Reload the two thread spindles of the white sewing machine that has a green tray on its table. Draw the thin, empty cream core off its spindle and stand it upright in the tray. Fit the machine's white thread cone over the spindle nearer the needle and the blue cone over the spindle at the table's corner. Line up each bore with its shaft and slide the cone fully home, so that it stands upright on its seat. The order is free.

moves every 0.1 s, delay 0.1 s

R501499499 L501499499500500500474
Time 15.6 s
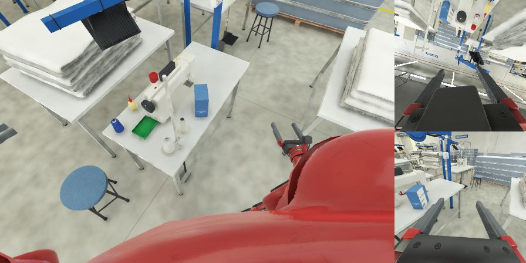C560 R591668358496524597600506503080e554660265 L365615320552519583418539542080e365587231

L501499500501500501500
L500499503502500503500
L498500507504500507500
L496501512506500511500
L494502516508500515500
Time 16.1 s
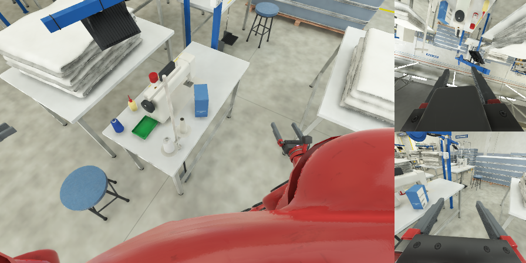C560 R591668358496524597600506503080e554660265 L364616322551519584416531544054e364589233

L493502520510500518500
L492503521511500520500
L493504522511500521500
L494504522511501521500
L494504522510501521500
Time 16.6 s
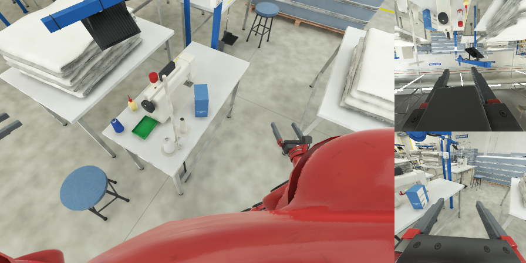C560 R591668358496524597600506503080e554660265 L360617332546519587412498547054e365596239

L494505521510500521500
L495505522509500521500
L496506521509500521500
L496504522509500522500
L498506522508500522500
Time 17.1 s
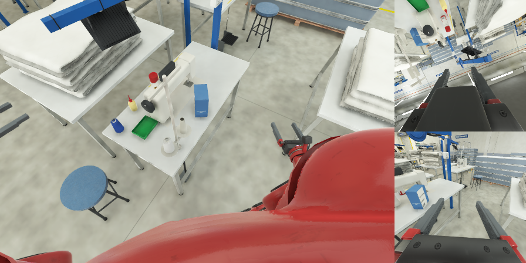C560 R591668358496524597600506503080e554660265 L357620342541521589419464546054e367604248

L498506521508500522500
L499506521507501522500
L500508520506501522500
L501508520506501523500
L504508520506501523500
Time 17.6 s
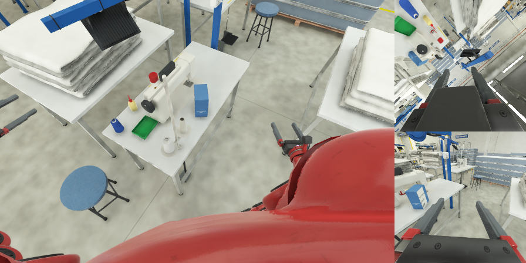C560 R591668358496524597600506503080e554660265 L356624351534525591437434542054e371609256

L506509520505501523500
L507510520504501523500
L510512519503501523500
L513514518502502523500
L516514518500502523500
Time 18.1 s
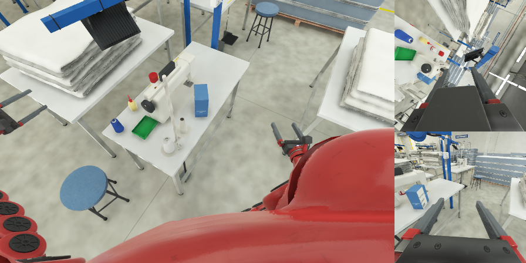C560 R591668358496524597600506503080e554660265 L360629360527530592465414538054e379615265

L521517517499502523500
L529519515497502523500
L538524513495503522500
L547527509492503520500
L554529504490502516500
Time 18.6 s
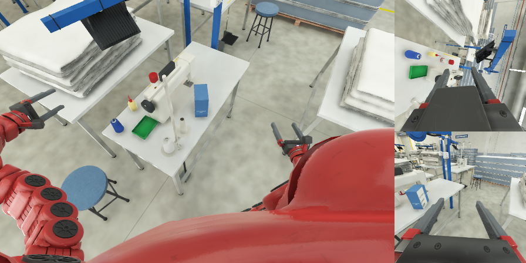C560 R591668358496524597600506503080e554660265 L372639367518543589497410544054e397624277

L559529499488501513500
L561528496488500511500
L563528493488500511500
L562526492488501511500
L563525490488501512500
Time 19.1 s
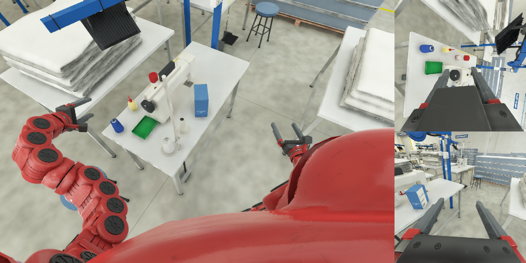C560 R591668358496524597600506503080e554660265 L398652365509560579514420559054e427632283

L564524489488502513500
L564523487488503515500
L563519486488503516500
L562517483488504517500
R500499499 L561514481488505518500
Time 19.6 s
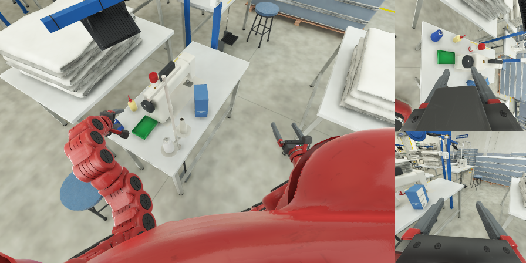C560 R591668358496524597600506503080e553660265 L425662359496574567532438571054e451638279

L559510480488507518500
L556508479488507518500e538503492
L554506478487508518500e544499495
L552503479488508518500e552495497
L555500482488508518500e560492499
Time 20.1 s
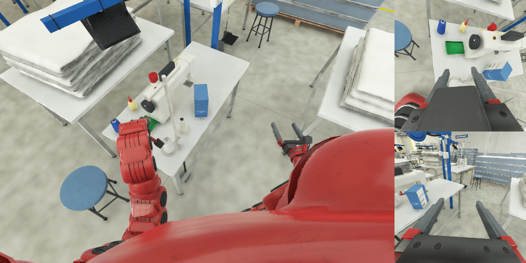C560 R591668358496524597600506503080e553660265 L450665350481582554554463575054e470639275

L558497489489508519500e566488500
L560493500491507519500e570484504
L559487511494505519500e571478507
L555484522498502519500e566475511
L551478533502500519500e555473516
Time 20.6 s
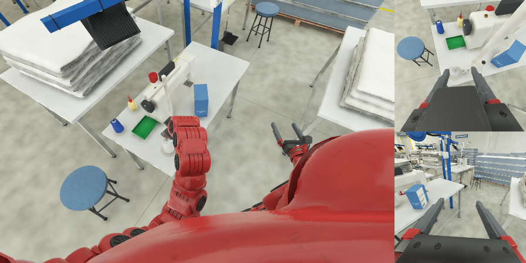C560 R591668358496524597600507503080e553660265 L475663351461580546567491573054e500632277

L545476539506500518500e541474524
L537477541507499516500e527478529
L525481535507499512500
L514486526506498507500
L506492515504499503500
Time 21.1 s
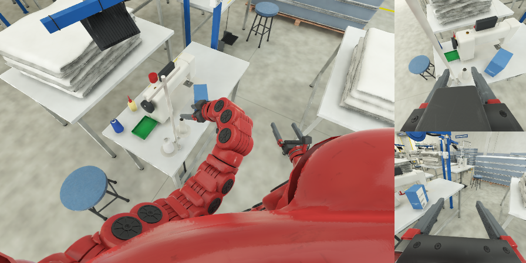C560 R591669358496524597600507503080e553660264 L490654367443565551567501574054e512623288

hold
hold
hold
hold
hold
hold
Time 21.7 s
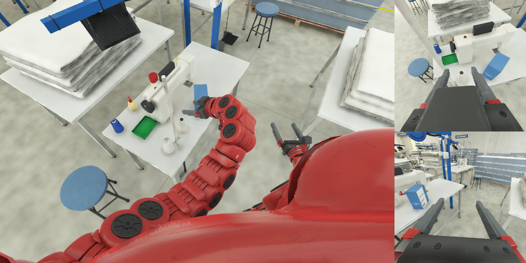C560 R591669358495524597600507503080e553660264 L491654369442564551567500575054e513622289

hold
L499498498
hold
hold
L499498498
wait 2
R499499499 L499500499
R499503499e500505501 L500503499e500504501
R499509499e500511501 L499509499e500510501
R500516499e500519501 L499516498e500518501
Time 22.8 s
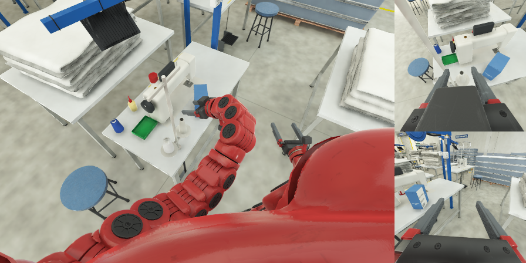C560 R591669358496524597600507503080e553661264 L491654369442564551567500575054e513623289

R500523499e500524501 L499523499e500524501
R500529499e500527500 L499530499e499528501
R499530499e499527500 L500530499e499528501
R499527498e500526500 L499528498e499527500
R499523498e500525500 L499523498e500525501
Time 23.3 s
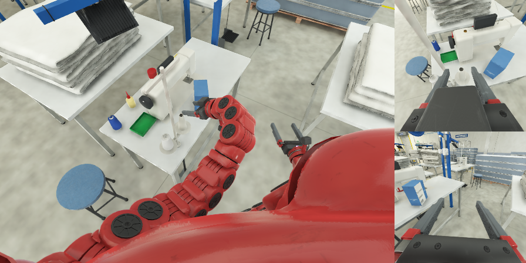C560 R591670358496524597600507503080e553662264 L491655369442563551567500575054e512624289

R499522498e500525500 L499522499e500524501
R499525499e500526501 L500524499e500525501
R499525499e500526501 L499525499e500526501
R500524499e501526501 L499524499e500525501
R500523499e501526500 L499523499e500525501
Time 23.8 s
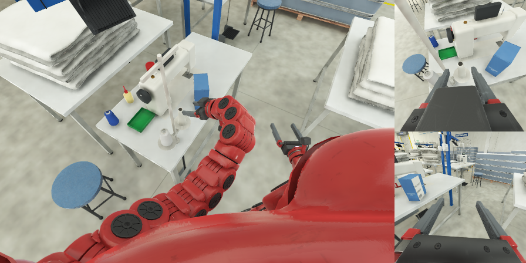C560 R591670358495524597600507503080e553662264 L491655369442564551567500575054e512624289

R500524499e501526500 L500524499e500526501
R499524499e500526500 L500524498e500526501
R499523499e500526501 L500523498e500525501
R499519499e500525501 L499519499e501523501
R499513499e501518501 L499513499e501517502
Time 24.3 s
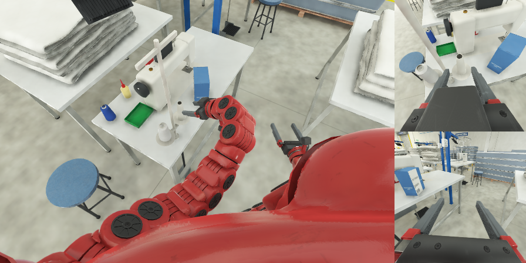C560 R591669358495524597600507503080e553662264 L491654369442564551567500575054e513623289

hold
hold
hold
R500499499 L496502501
L493505504
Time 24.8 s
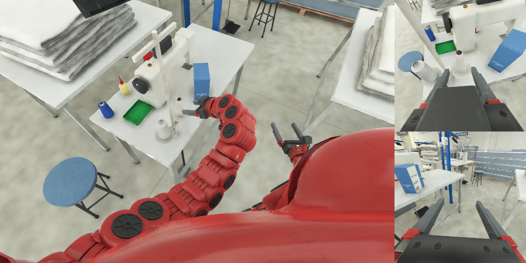C560 R591668358495524597600507503080e553660265 L491653369442564551567500575054e513622289

L487510510500499500500
L482515515
L476518519500499499500
L475521520
L476519519500500499500
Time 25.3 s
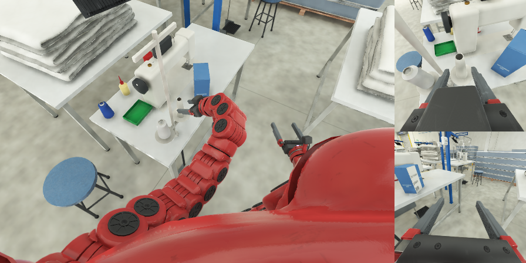C560 R591668358496524597600507503080e553660264 L483660376442564550565500576054e506624295

L479515516
L485509511500500499500
L491506507500501499495
L495504503
L497502501500500500495
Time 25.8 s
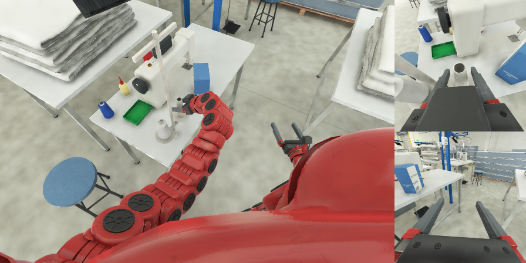C560 R591668358496524597600507503080e553660264 L477665381442564550565500576049e501625299

L498501499500500500495
L499499499500500500495
L500499499500500500495
L500499499500500500495
L500499499500500500495
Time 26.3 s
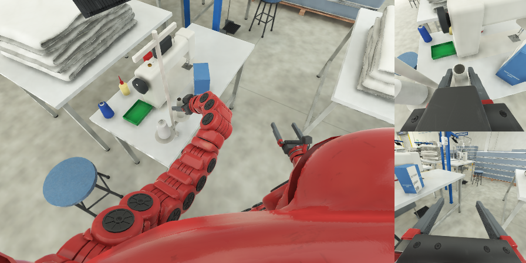C560 R591668358496524597600507503080e553660264 L476666381442564550565500576037e501625300

L499499499500500500495
L499499499500500500495
L499499499500500500495
hold
L500499499500500499495
L500499499500500499504
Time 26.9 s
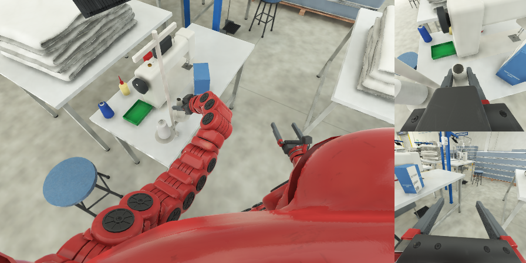C560 R591668358496524597600507503080e553660264 L476666381442564550565500576031e501625300

hold
L499498498
L499493498
L499485499
L500471499
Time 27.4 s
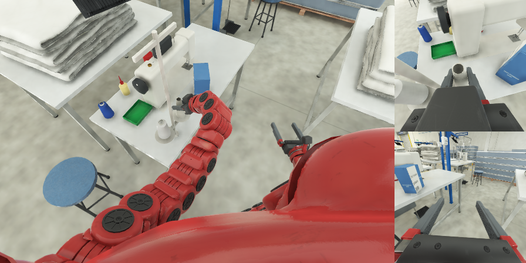C560 R591668358496524597600507503080e553660264 L476664381443565550565500576031e501624299

L501459499
L507448497501502501500
L514443494500505501500
L523442490500508501500
L529441487500510501500
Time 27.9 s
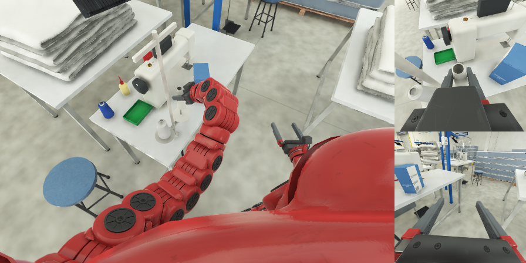C560 R591668358496524597600507503080e553660264 L481643380446565553570500572031e506616298

L528442480500510501500
L522442474500508500500
L506447465500502500500
L489453456500496500500e519477474
L473464450500491501500e517479470
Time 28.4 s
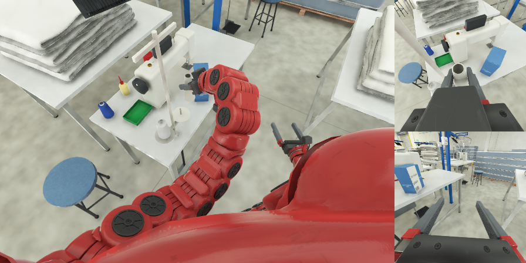C560 R591668358495524597600507503080e553660264 L487620368451565558576499565031e516606289

L462473449500488501500e512482469
L450484455500487501500e503487474
Re501501500 L443495463500488501500e494495483
L438509479
L438521493
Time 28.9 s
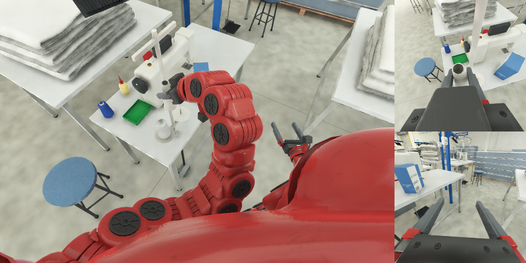C560 R591668358495524597600507503080e553660265 L467614350443565550566499576031e516600279

L442528509500501501500
L446534519500504501500
L452537527500507501500
L456540531501509500500
L459541533501509500500
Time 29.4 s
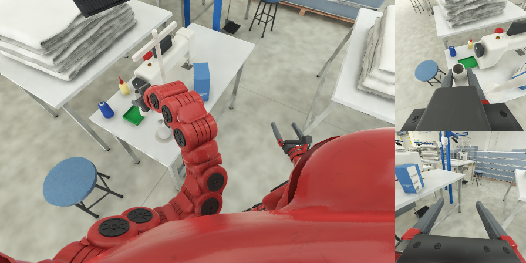C560 R591668358495524597600507503080e554660264 L445629358445565552570501572031e501610284

L461541534501509500500
L464543535501509500500
L466543537501510500500
L468545537501510499500
L469546538501509499500
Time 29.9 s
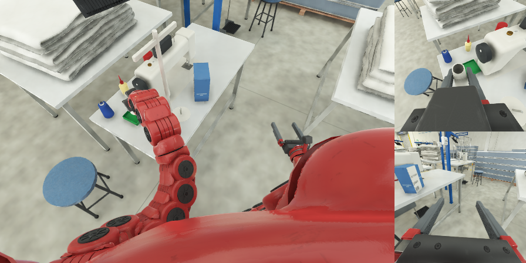C560 R591668358496524597600507503080e554660264 L429648374451565559578501563031e483620292

L472547538501509499500
L474546538501509499500
L476544536501508499500
L479541531501507499500
L484531523501506499500
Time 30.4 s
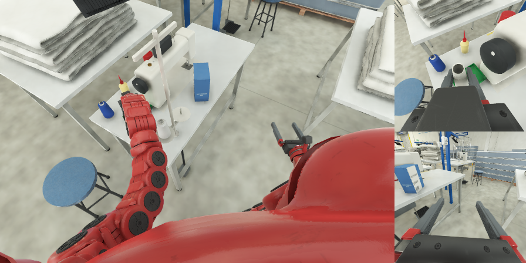C560 R591668358495524597600507503080e554660264 L418668391458564564584501554031e461629300

L490521514
L495512506
hold
hold
hold
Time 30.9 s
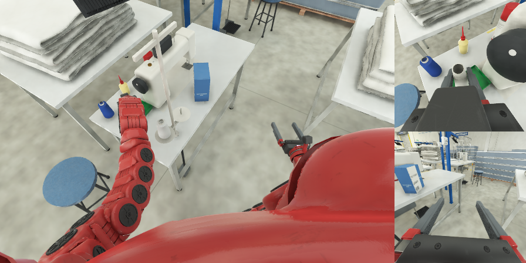C560 R591668358496524597600507503080e554660264 L415674395461564566586500551031e455631301

hold
hold
hold
L501498500
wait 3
L499503499
L499509499
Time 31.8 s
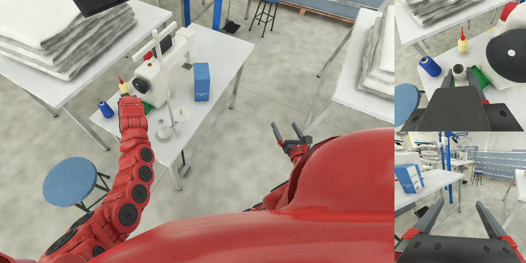C560 R591668358496524597600507503080e554660264 L415674395461564566586500551031e455631302

L499520500
L498527500
L498527500
L500523499
L501518498
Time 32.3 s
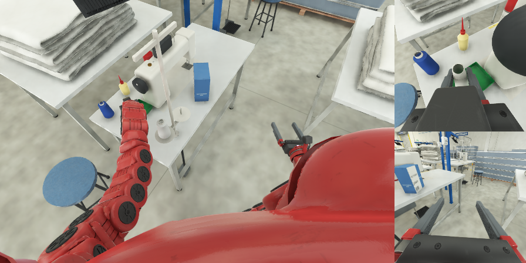C560 R591668358496524597600506503080e554660264 L415684396461564566586501551031e452635302

L500511498
L500506499
hold
hold
hold
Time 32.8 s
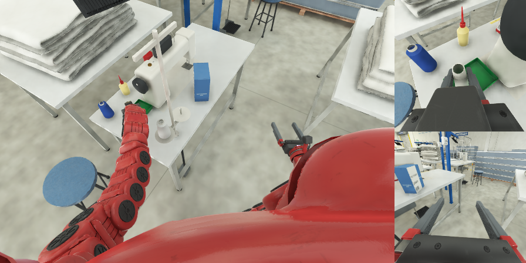C560 R591668358496524597600507503080e554660264 L415688396461564566586500551031e451636302

L501500499500500500523
hold
hold
L500500499
hold
hold
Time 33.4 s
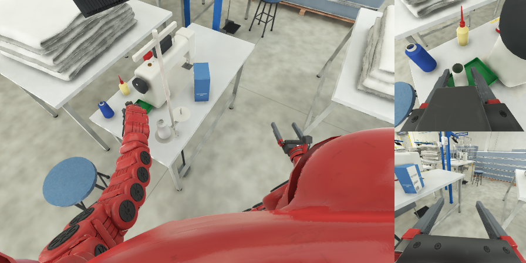C560 R591668358496524597600507503080e554660264 L415688395461564566586501551054e451637302

R498498499500499500489 L501498497500500500515
R496497500498498501500 L502495495
R491495501496495502500 L505491490501501500500
R486493503493491503500 L508484483
R479491504490487503500 L508480475503500501500
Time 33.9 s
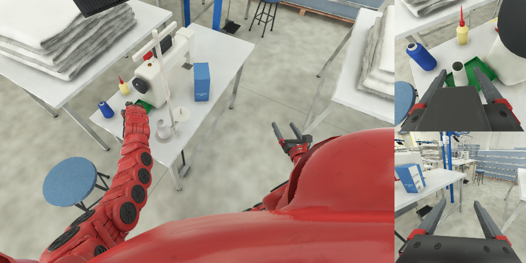C560 R589667358492527596599508506069e556659265 L416687393461564566587500550069e455637298

R474489504488483504500 L507480468506500502500
R470488504486482503500 L500484465509499505500e534509465
R467489503485481503500e530482520 L491492466511499507500e526514463
R464488503485481501500e534481517 L483499470514500508500
R461488503486481500500e536481516 L478506476515500508500
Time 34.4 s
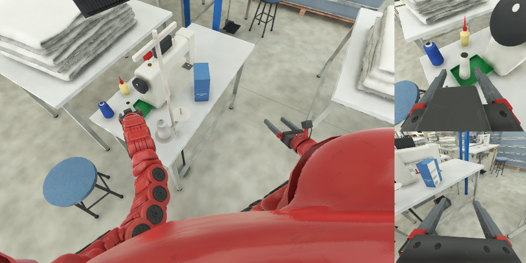C560 R577663361468543584595516528069e567652273 L417681380459555573587499550069e467642284

R457488502486480499500e534479518 L471509481514501507500
R454487501487480498500e530477523 L466510487510502505500
R448488500488480497500e524477525 L460506493504503502500
R441489499489479496500e519476526 L460500501497505499500
R436491497492480496500e512478524 L463494509491506497500
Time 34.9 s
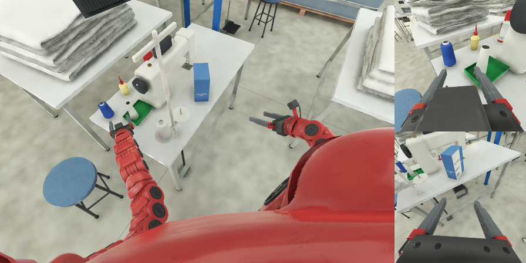C560 R557659362448560561584521550069e579643282 L403685374458540581588498547069e455654276

R433492496495482496500e506479520 L469491512487506495500
R431495494499484497500e495486515 L475490512486505494500
R430498492501486499500e483496511 L481489510486505494500
R430499490504488500500e473505507 L487491507489504496500
R431501488506490501500e468510503 L491494504492503497500
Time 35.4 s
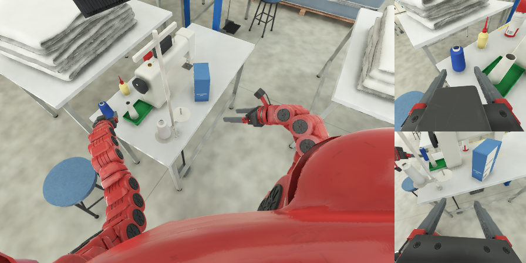C560 R528657360438565544570520569069e576638289 L391681379468557575592500540069e438646286

R431501487507490501500 L495497502
R432500485508490500500
R433500481508490499500
R435500479508491498500
R439499477508491498500
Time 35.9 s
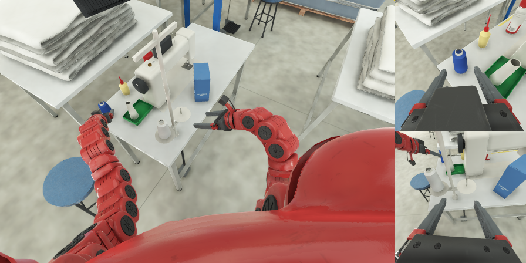C560 R498657354432562540558512580069e561641288 L389680380470562573593500538069e435644288

R445498475508491497500
R457497477507493497500e482500496
R470497482506495498500e486500496
R483498488504497499500e489502496
R492498493
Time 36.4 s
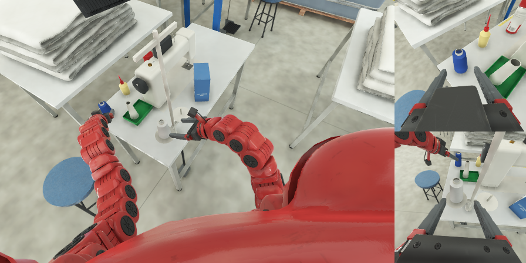C560 R478657345431561539550501587069e552642287 L390681380470562573593500538069e436644288

hold
hold
R500499500
hold
R498500501 L499500502
R493503503500499500500 L497502507
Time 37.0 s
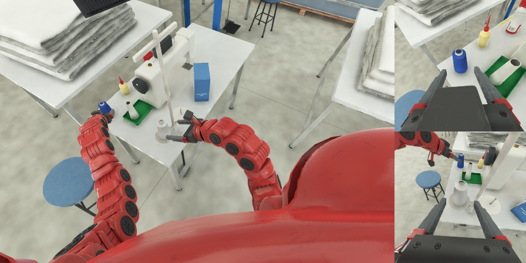C560 R476657344431561539549500587069e551643286 L389681380470562573593500538069e435644288

R485508508501499501500 L494508515
R475514514501498502500e481509510 L489514525500499500500
R469518517e473512511 L486518532
R466520518501499502500e465514509 L485518535
R471517514e468511506 L488515529
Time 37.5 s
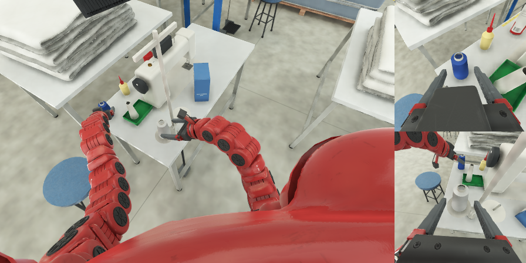C560 R467662349429559538547500588069e543646291 L385687390469562573592500539069e427639297

R479512509e477508504 L492510520
R488506505500500500460e485504503 L495504510500500500460
R495503503500500500460e489503502 L497500505500500500460
R498501501500500500460e492502500 L500500501500500500460
R499500500500500500460 L500498501500500500460
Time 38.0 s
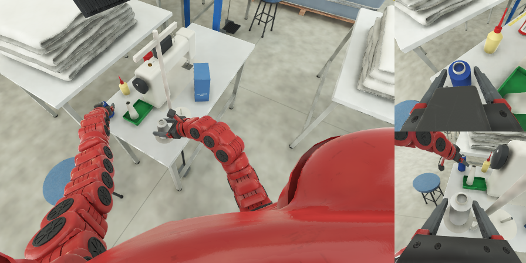C560 R460667353428558537546500589047e536648291 L382691397469562572592500539052e421633304

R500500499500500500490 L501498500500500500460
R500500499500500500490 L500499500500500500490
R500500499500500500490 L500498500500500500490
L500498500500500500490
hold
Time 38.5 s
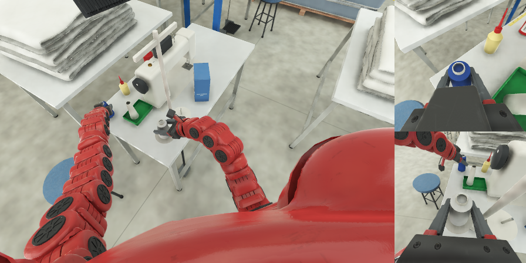C560 R459667353428558538546500589045e535649291 L382691398469562572592500539044e421632304

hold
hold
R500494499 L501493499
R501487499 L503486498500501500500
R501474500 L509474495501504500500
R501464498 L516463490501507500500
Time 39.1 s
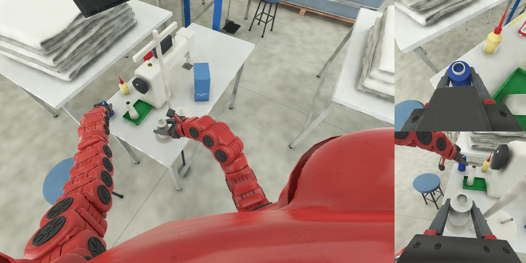C560 R460665353428559537546500589045e535647291 L383689397470562572592500538044e423633302

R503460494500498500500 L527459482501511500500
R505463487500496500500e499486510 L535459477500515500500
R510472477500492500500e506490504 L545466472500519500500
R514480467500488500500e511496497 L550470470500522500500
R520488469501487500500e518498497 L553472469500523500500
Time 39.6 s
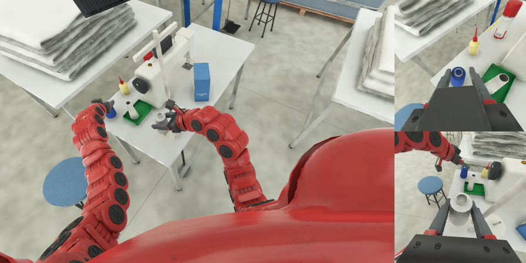C560 R462651348426559534541500591045e535642294 L396672389485562577598500519045e434637292

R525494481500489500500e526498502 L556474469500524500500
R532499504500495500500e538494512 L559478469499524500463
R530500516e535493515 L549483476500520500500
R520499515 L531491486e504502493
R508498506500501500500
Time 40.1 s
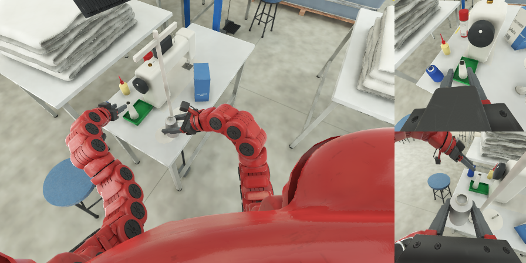C560 R473649346423558526532500595045e547641297 L419663376510561578599501487034e441638286

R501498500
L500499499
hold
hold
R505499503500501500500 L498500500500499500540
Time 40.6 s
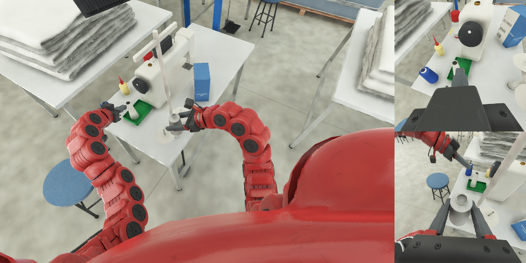C560 R474649346423558526532500595045e548640297 L421662376512562578599500485000e440638285

R510499508500502500500 L494502501499497500540
R517499518500504500500 L488505502498494501540
R522500529500506500500 L482508504497491501540
R525500542500508500500 L475513505496488501540
R525500552500509500500e512491525 L469516506496485500527
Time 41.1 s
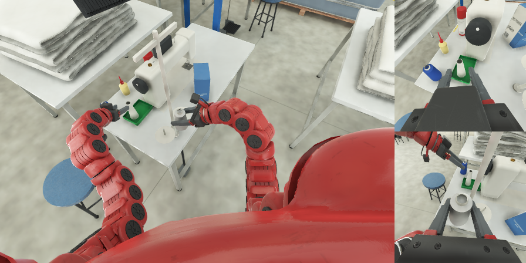C560 R481649356425558530538501593045e551640300 L415665378504564577600501495056e439638287

R522498558501509500500e509488531 L466519506497483500500
R517498559501509500500e505486532 L464520505499482501500
R506498551501507500500 L464520503500482501500
R495499541 L465520502502482501500
R480500523501501499500 L469517500503484501500
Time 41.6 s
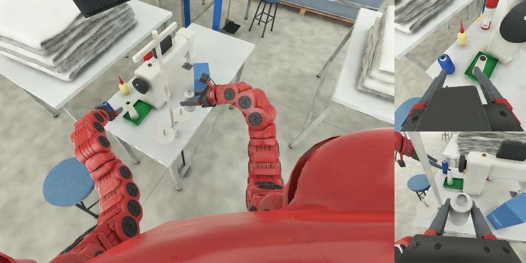C560 R486650379428558538547501588045e552635313 L399675380484566573598501520069e437640288

R470500507501498499500 L475515499504487500500
R471501496 L482511499504491500500
R478501493500498500500 L488506498503494500500
R488500494 L494502499
hold
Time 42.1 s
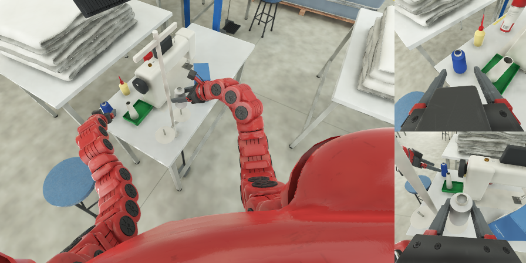C560 R476651381428559536545500589045e544634316 L392680380474563573594500534069e437643288

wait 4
R501498499
R501497498
hold
hold
hold
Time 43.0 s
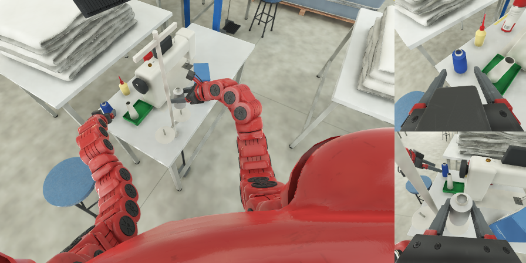C560 R476651380428559536545500589045e544634316 L392680380474563573594500534069e436643288

R500504500 L499502504
R500511500 L496505510500499500500
R499524500 L492512521
R499533500 L489518530
R500534500 L488522533500499500500
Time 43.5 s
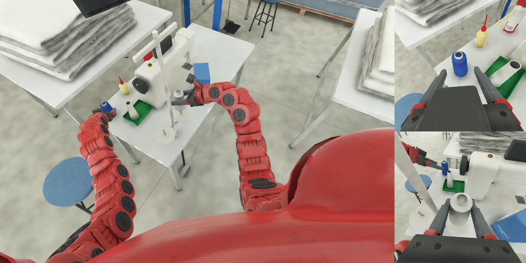C560 R476658380427559536545500589045e543638314 L389684387473563573594500535069e432641293

R501528499 L488520532
R501520499 L490513523
R501514498 L493507514501500500460
R500508498 L497504506500500500460
L498501503500500500460
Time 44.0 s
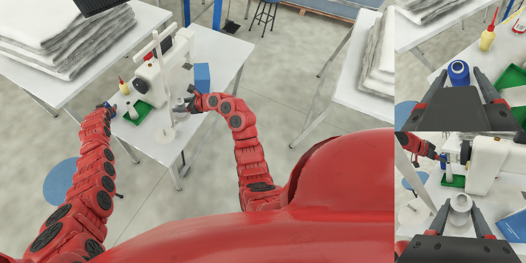C560 R476667380427558537545500589045e543642311 L385691397472562573594500535051e422634302

L500501500500500500460
L500501500500500500490
L500501500500500500490
L500501500500500500490
hold
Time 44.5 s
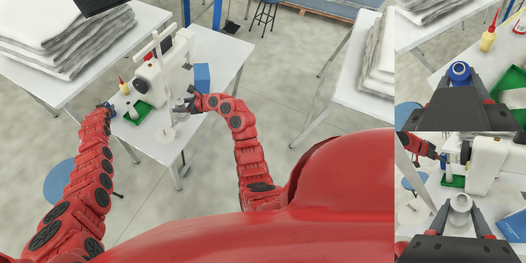C560 R476667381427558537545500589045e542642312 L385691398472562574594500535042e421633303

hold
hold
R500502498500499499524
hold
hold
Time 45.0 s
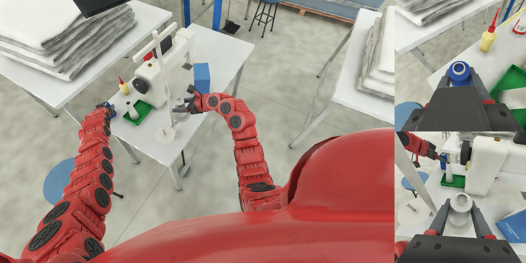C560 R476667381427558536544500590045e543642312 L385691397472562573594500535042e422633303

hold
R500499499500500500500
hold
R501499499 L500498500
R504497498 L501493500
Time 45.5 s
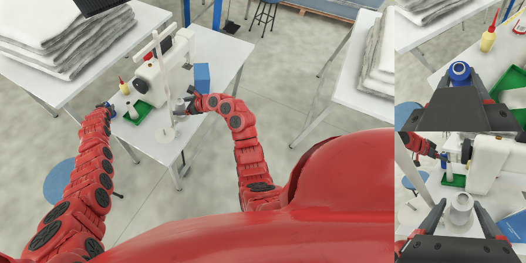C560 R476668380427558536544500590069e543642311 L385691397472562573594500535042e422633302

R509492495 L504482498500502500500
R516487491e515496497 L510468493500505500500
R523482487e522495495 L520459485500509500500
R531478484 L530455478501514500500
R534474483 L540458472501518500500
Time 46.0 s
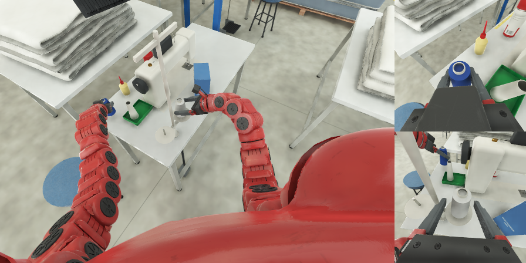C560 R483662376428559536545499589069e550641308 L391679393479563575596500527042e429635297

R537474482 L545462468501521500500
R534475483 L549467467501522500500
R530477485 L552470467501523500500
R523482488 L555473467500523500500
R516486493 L556475468500523500500
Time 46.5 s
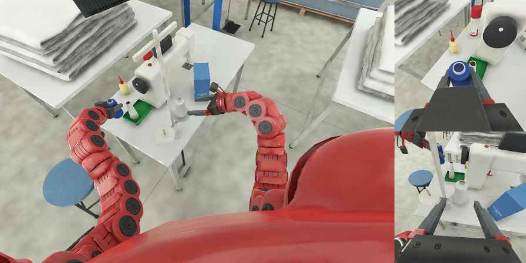C560 R497653370428559537545499589069e560638304 L412664379504562579600500495042e439636288

R509492495 L559479468500523500500
R504496498 L560481470500523500500
L562482471500523500500
L563483472500523499500
L564484472500523499500
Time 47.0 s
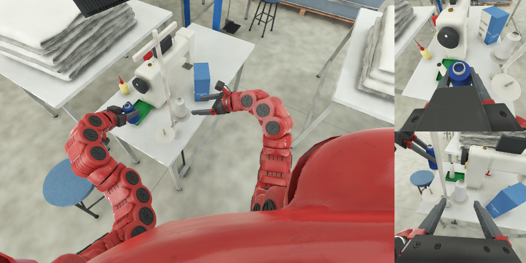C560 R500651369427558536544500590069e562637304 L438656366529562573593501463042e448636283

L564485473500523499500
L561485476501521500500e511499495
L556486479501519500500e497507493
L547490482500515499500e488510493
L533493486500511499500e486508496
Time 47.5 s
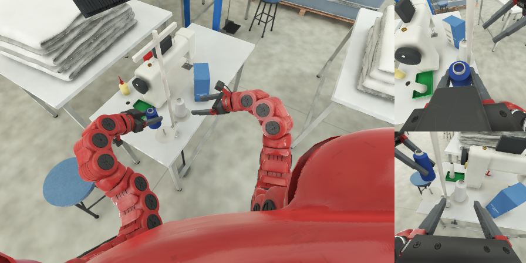C560 R499651369427558536544500590069e561637304 L463651356549562562578501438042e451637279

L520494491500507499500e491504498
hold
hold
hold
L500498499
hold
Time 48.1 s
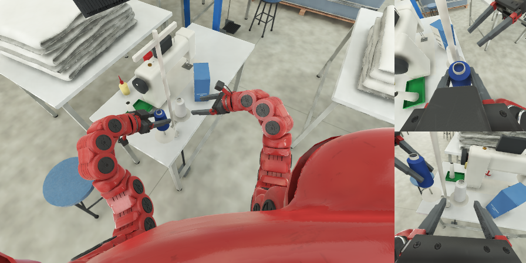C560 R499651369427558536544500590069e562637304 L469650354553561559574500433042e449638279

L500501499
L499507499
L499517499e490512491
L499528498e483519484
L499534498e483521482
L499533498
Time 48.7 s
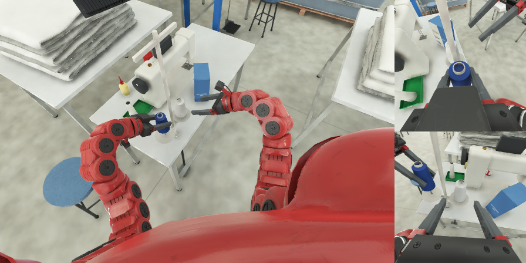C560 R499651369427558536544500590069e562638304 L468659354553562558574500433042e444643275

L499525498
L500518497
L499511498501500500500
hold
hold
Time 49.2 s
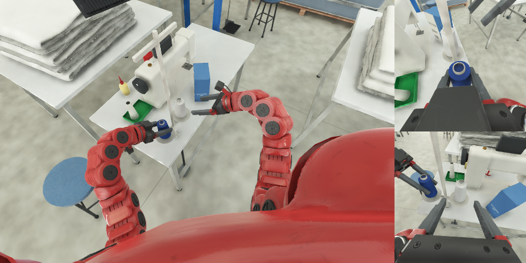C560 R499651369427558536544500590069e562638304 L468667354553561559574500433042e444647271

L500501499
hold
hold
L500501499500500500526
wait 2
L500499499
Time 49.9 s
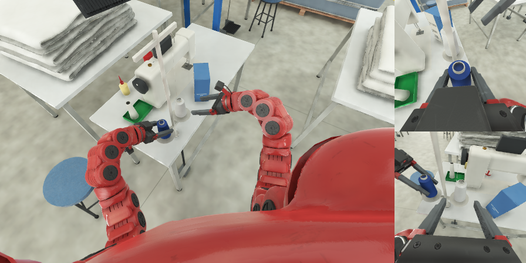C560 R499651369427558536544500590069e562637304 L468668354553561559574500433066e444647271

hold
hold
L498498498
L496495495
L490490489e490498495
L484483481e479497490
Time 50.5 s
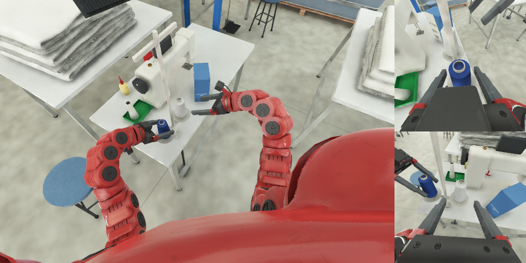C560 R499651369427558536544500590069e562637304 L467666352553561559574500433068e443647270

L476477474e467494484
L471471468e456490480
L469470466e454487478
L472473467e456486478
L477477473e464487482
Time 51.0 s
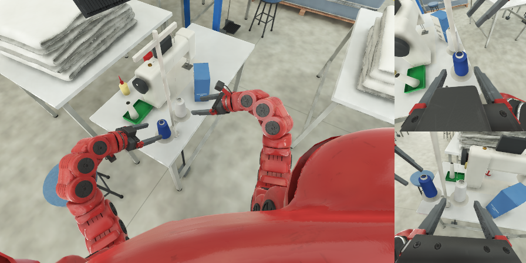C560 R499651369427558536544500590069e562638304 L455655340552561559575501433068e426643261

L484483481e473490487
L491489489e483493493
L496494495
hold
hold
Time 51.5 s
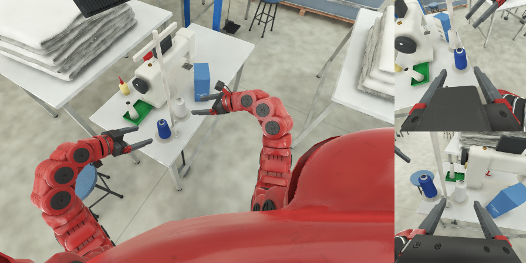C560 R499651369427558536544500590069e562637304 L451651335553561559574500433068e419640257

hold
hold
hold
hold
hold
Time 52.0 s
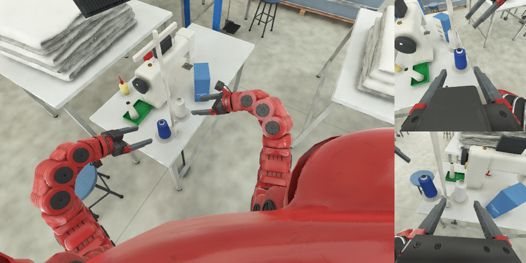C560 R499651369427558536544500590069e562637304 L451651335553561559574500433068e419640257

hold
hold
hold
hold
hold
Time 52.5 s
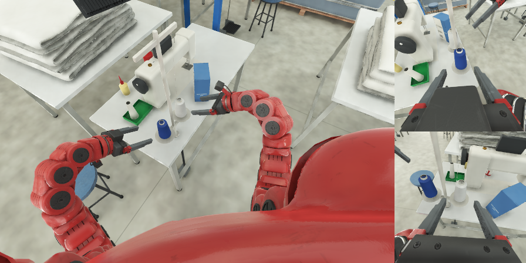C560 R499651369427558536544500590069e562637304 L451651335553561559574500433068e419640257

done
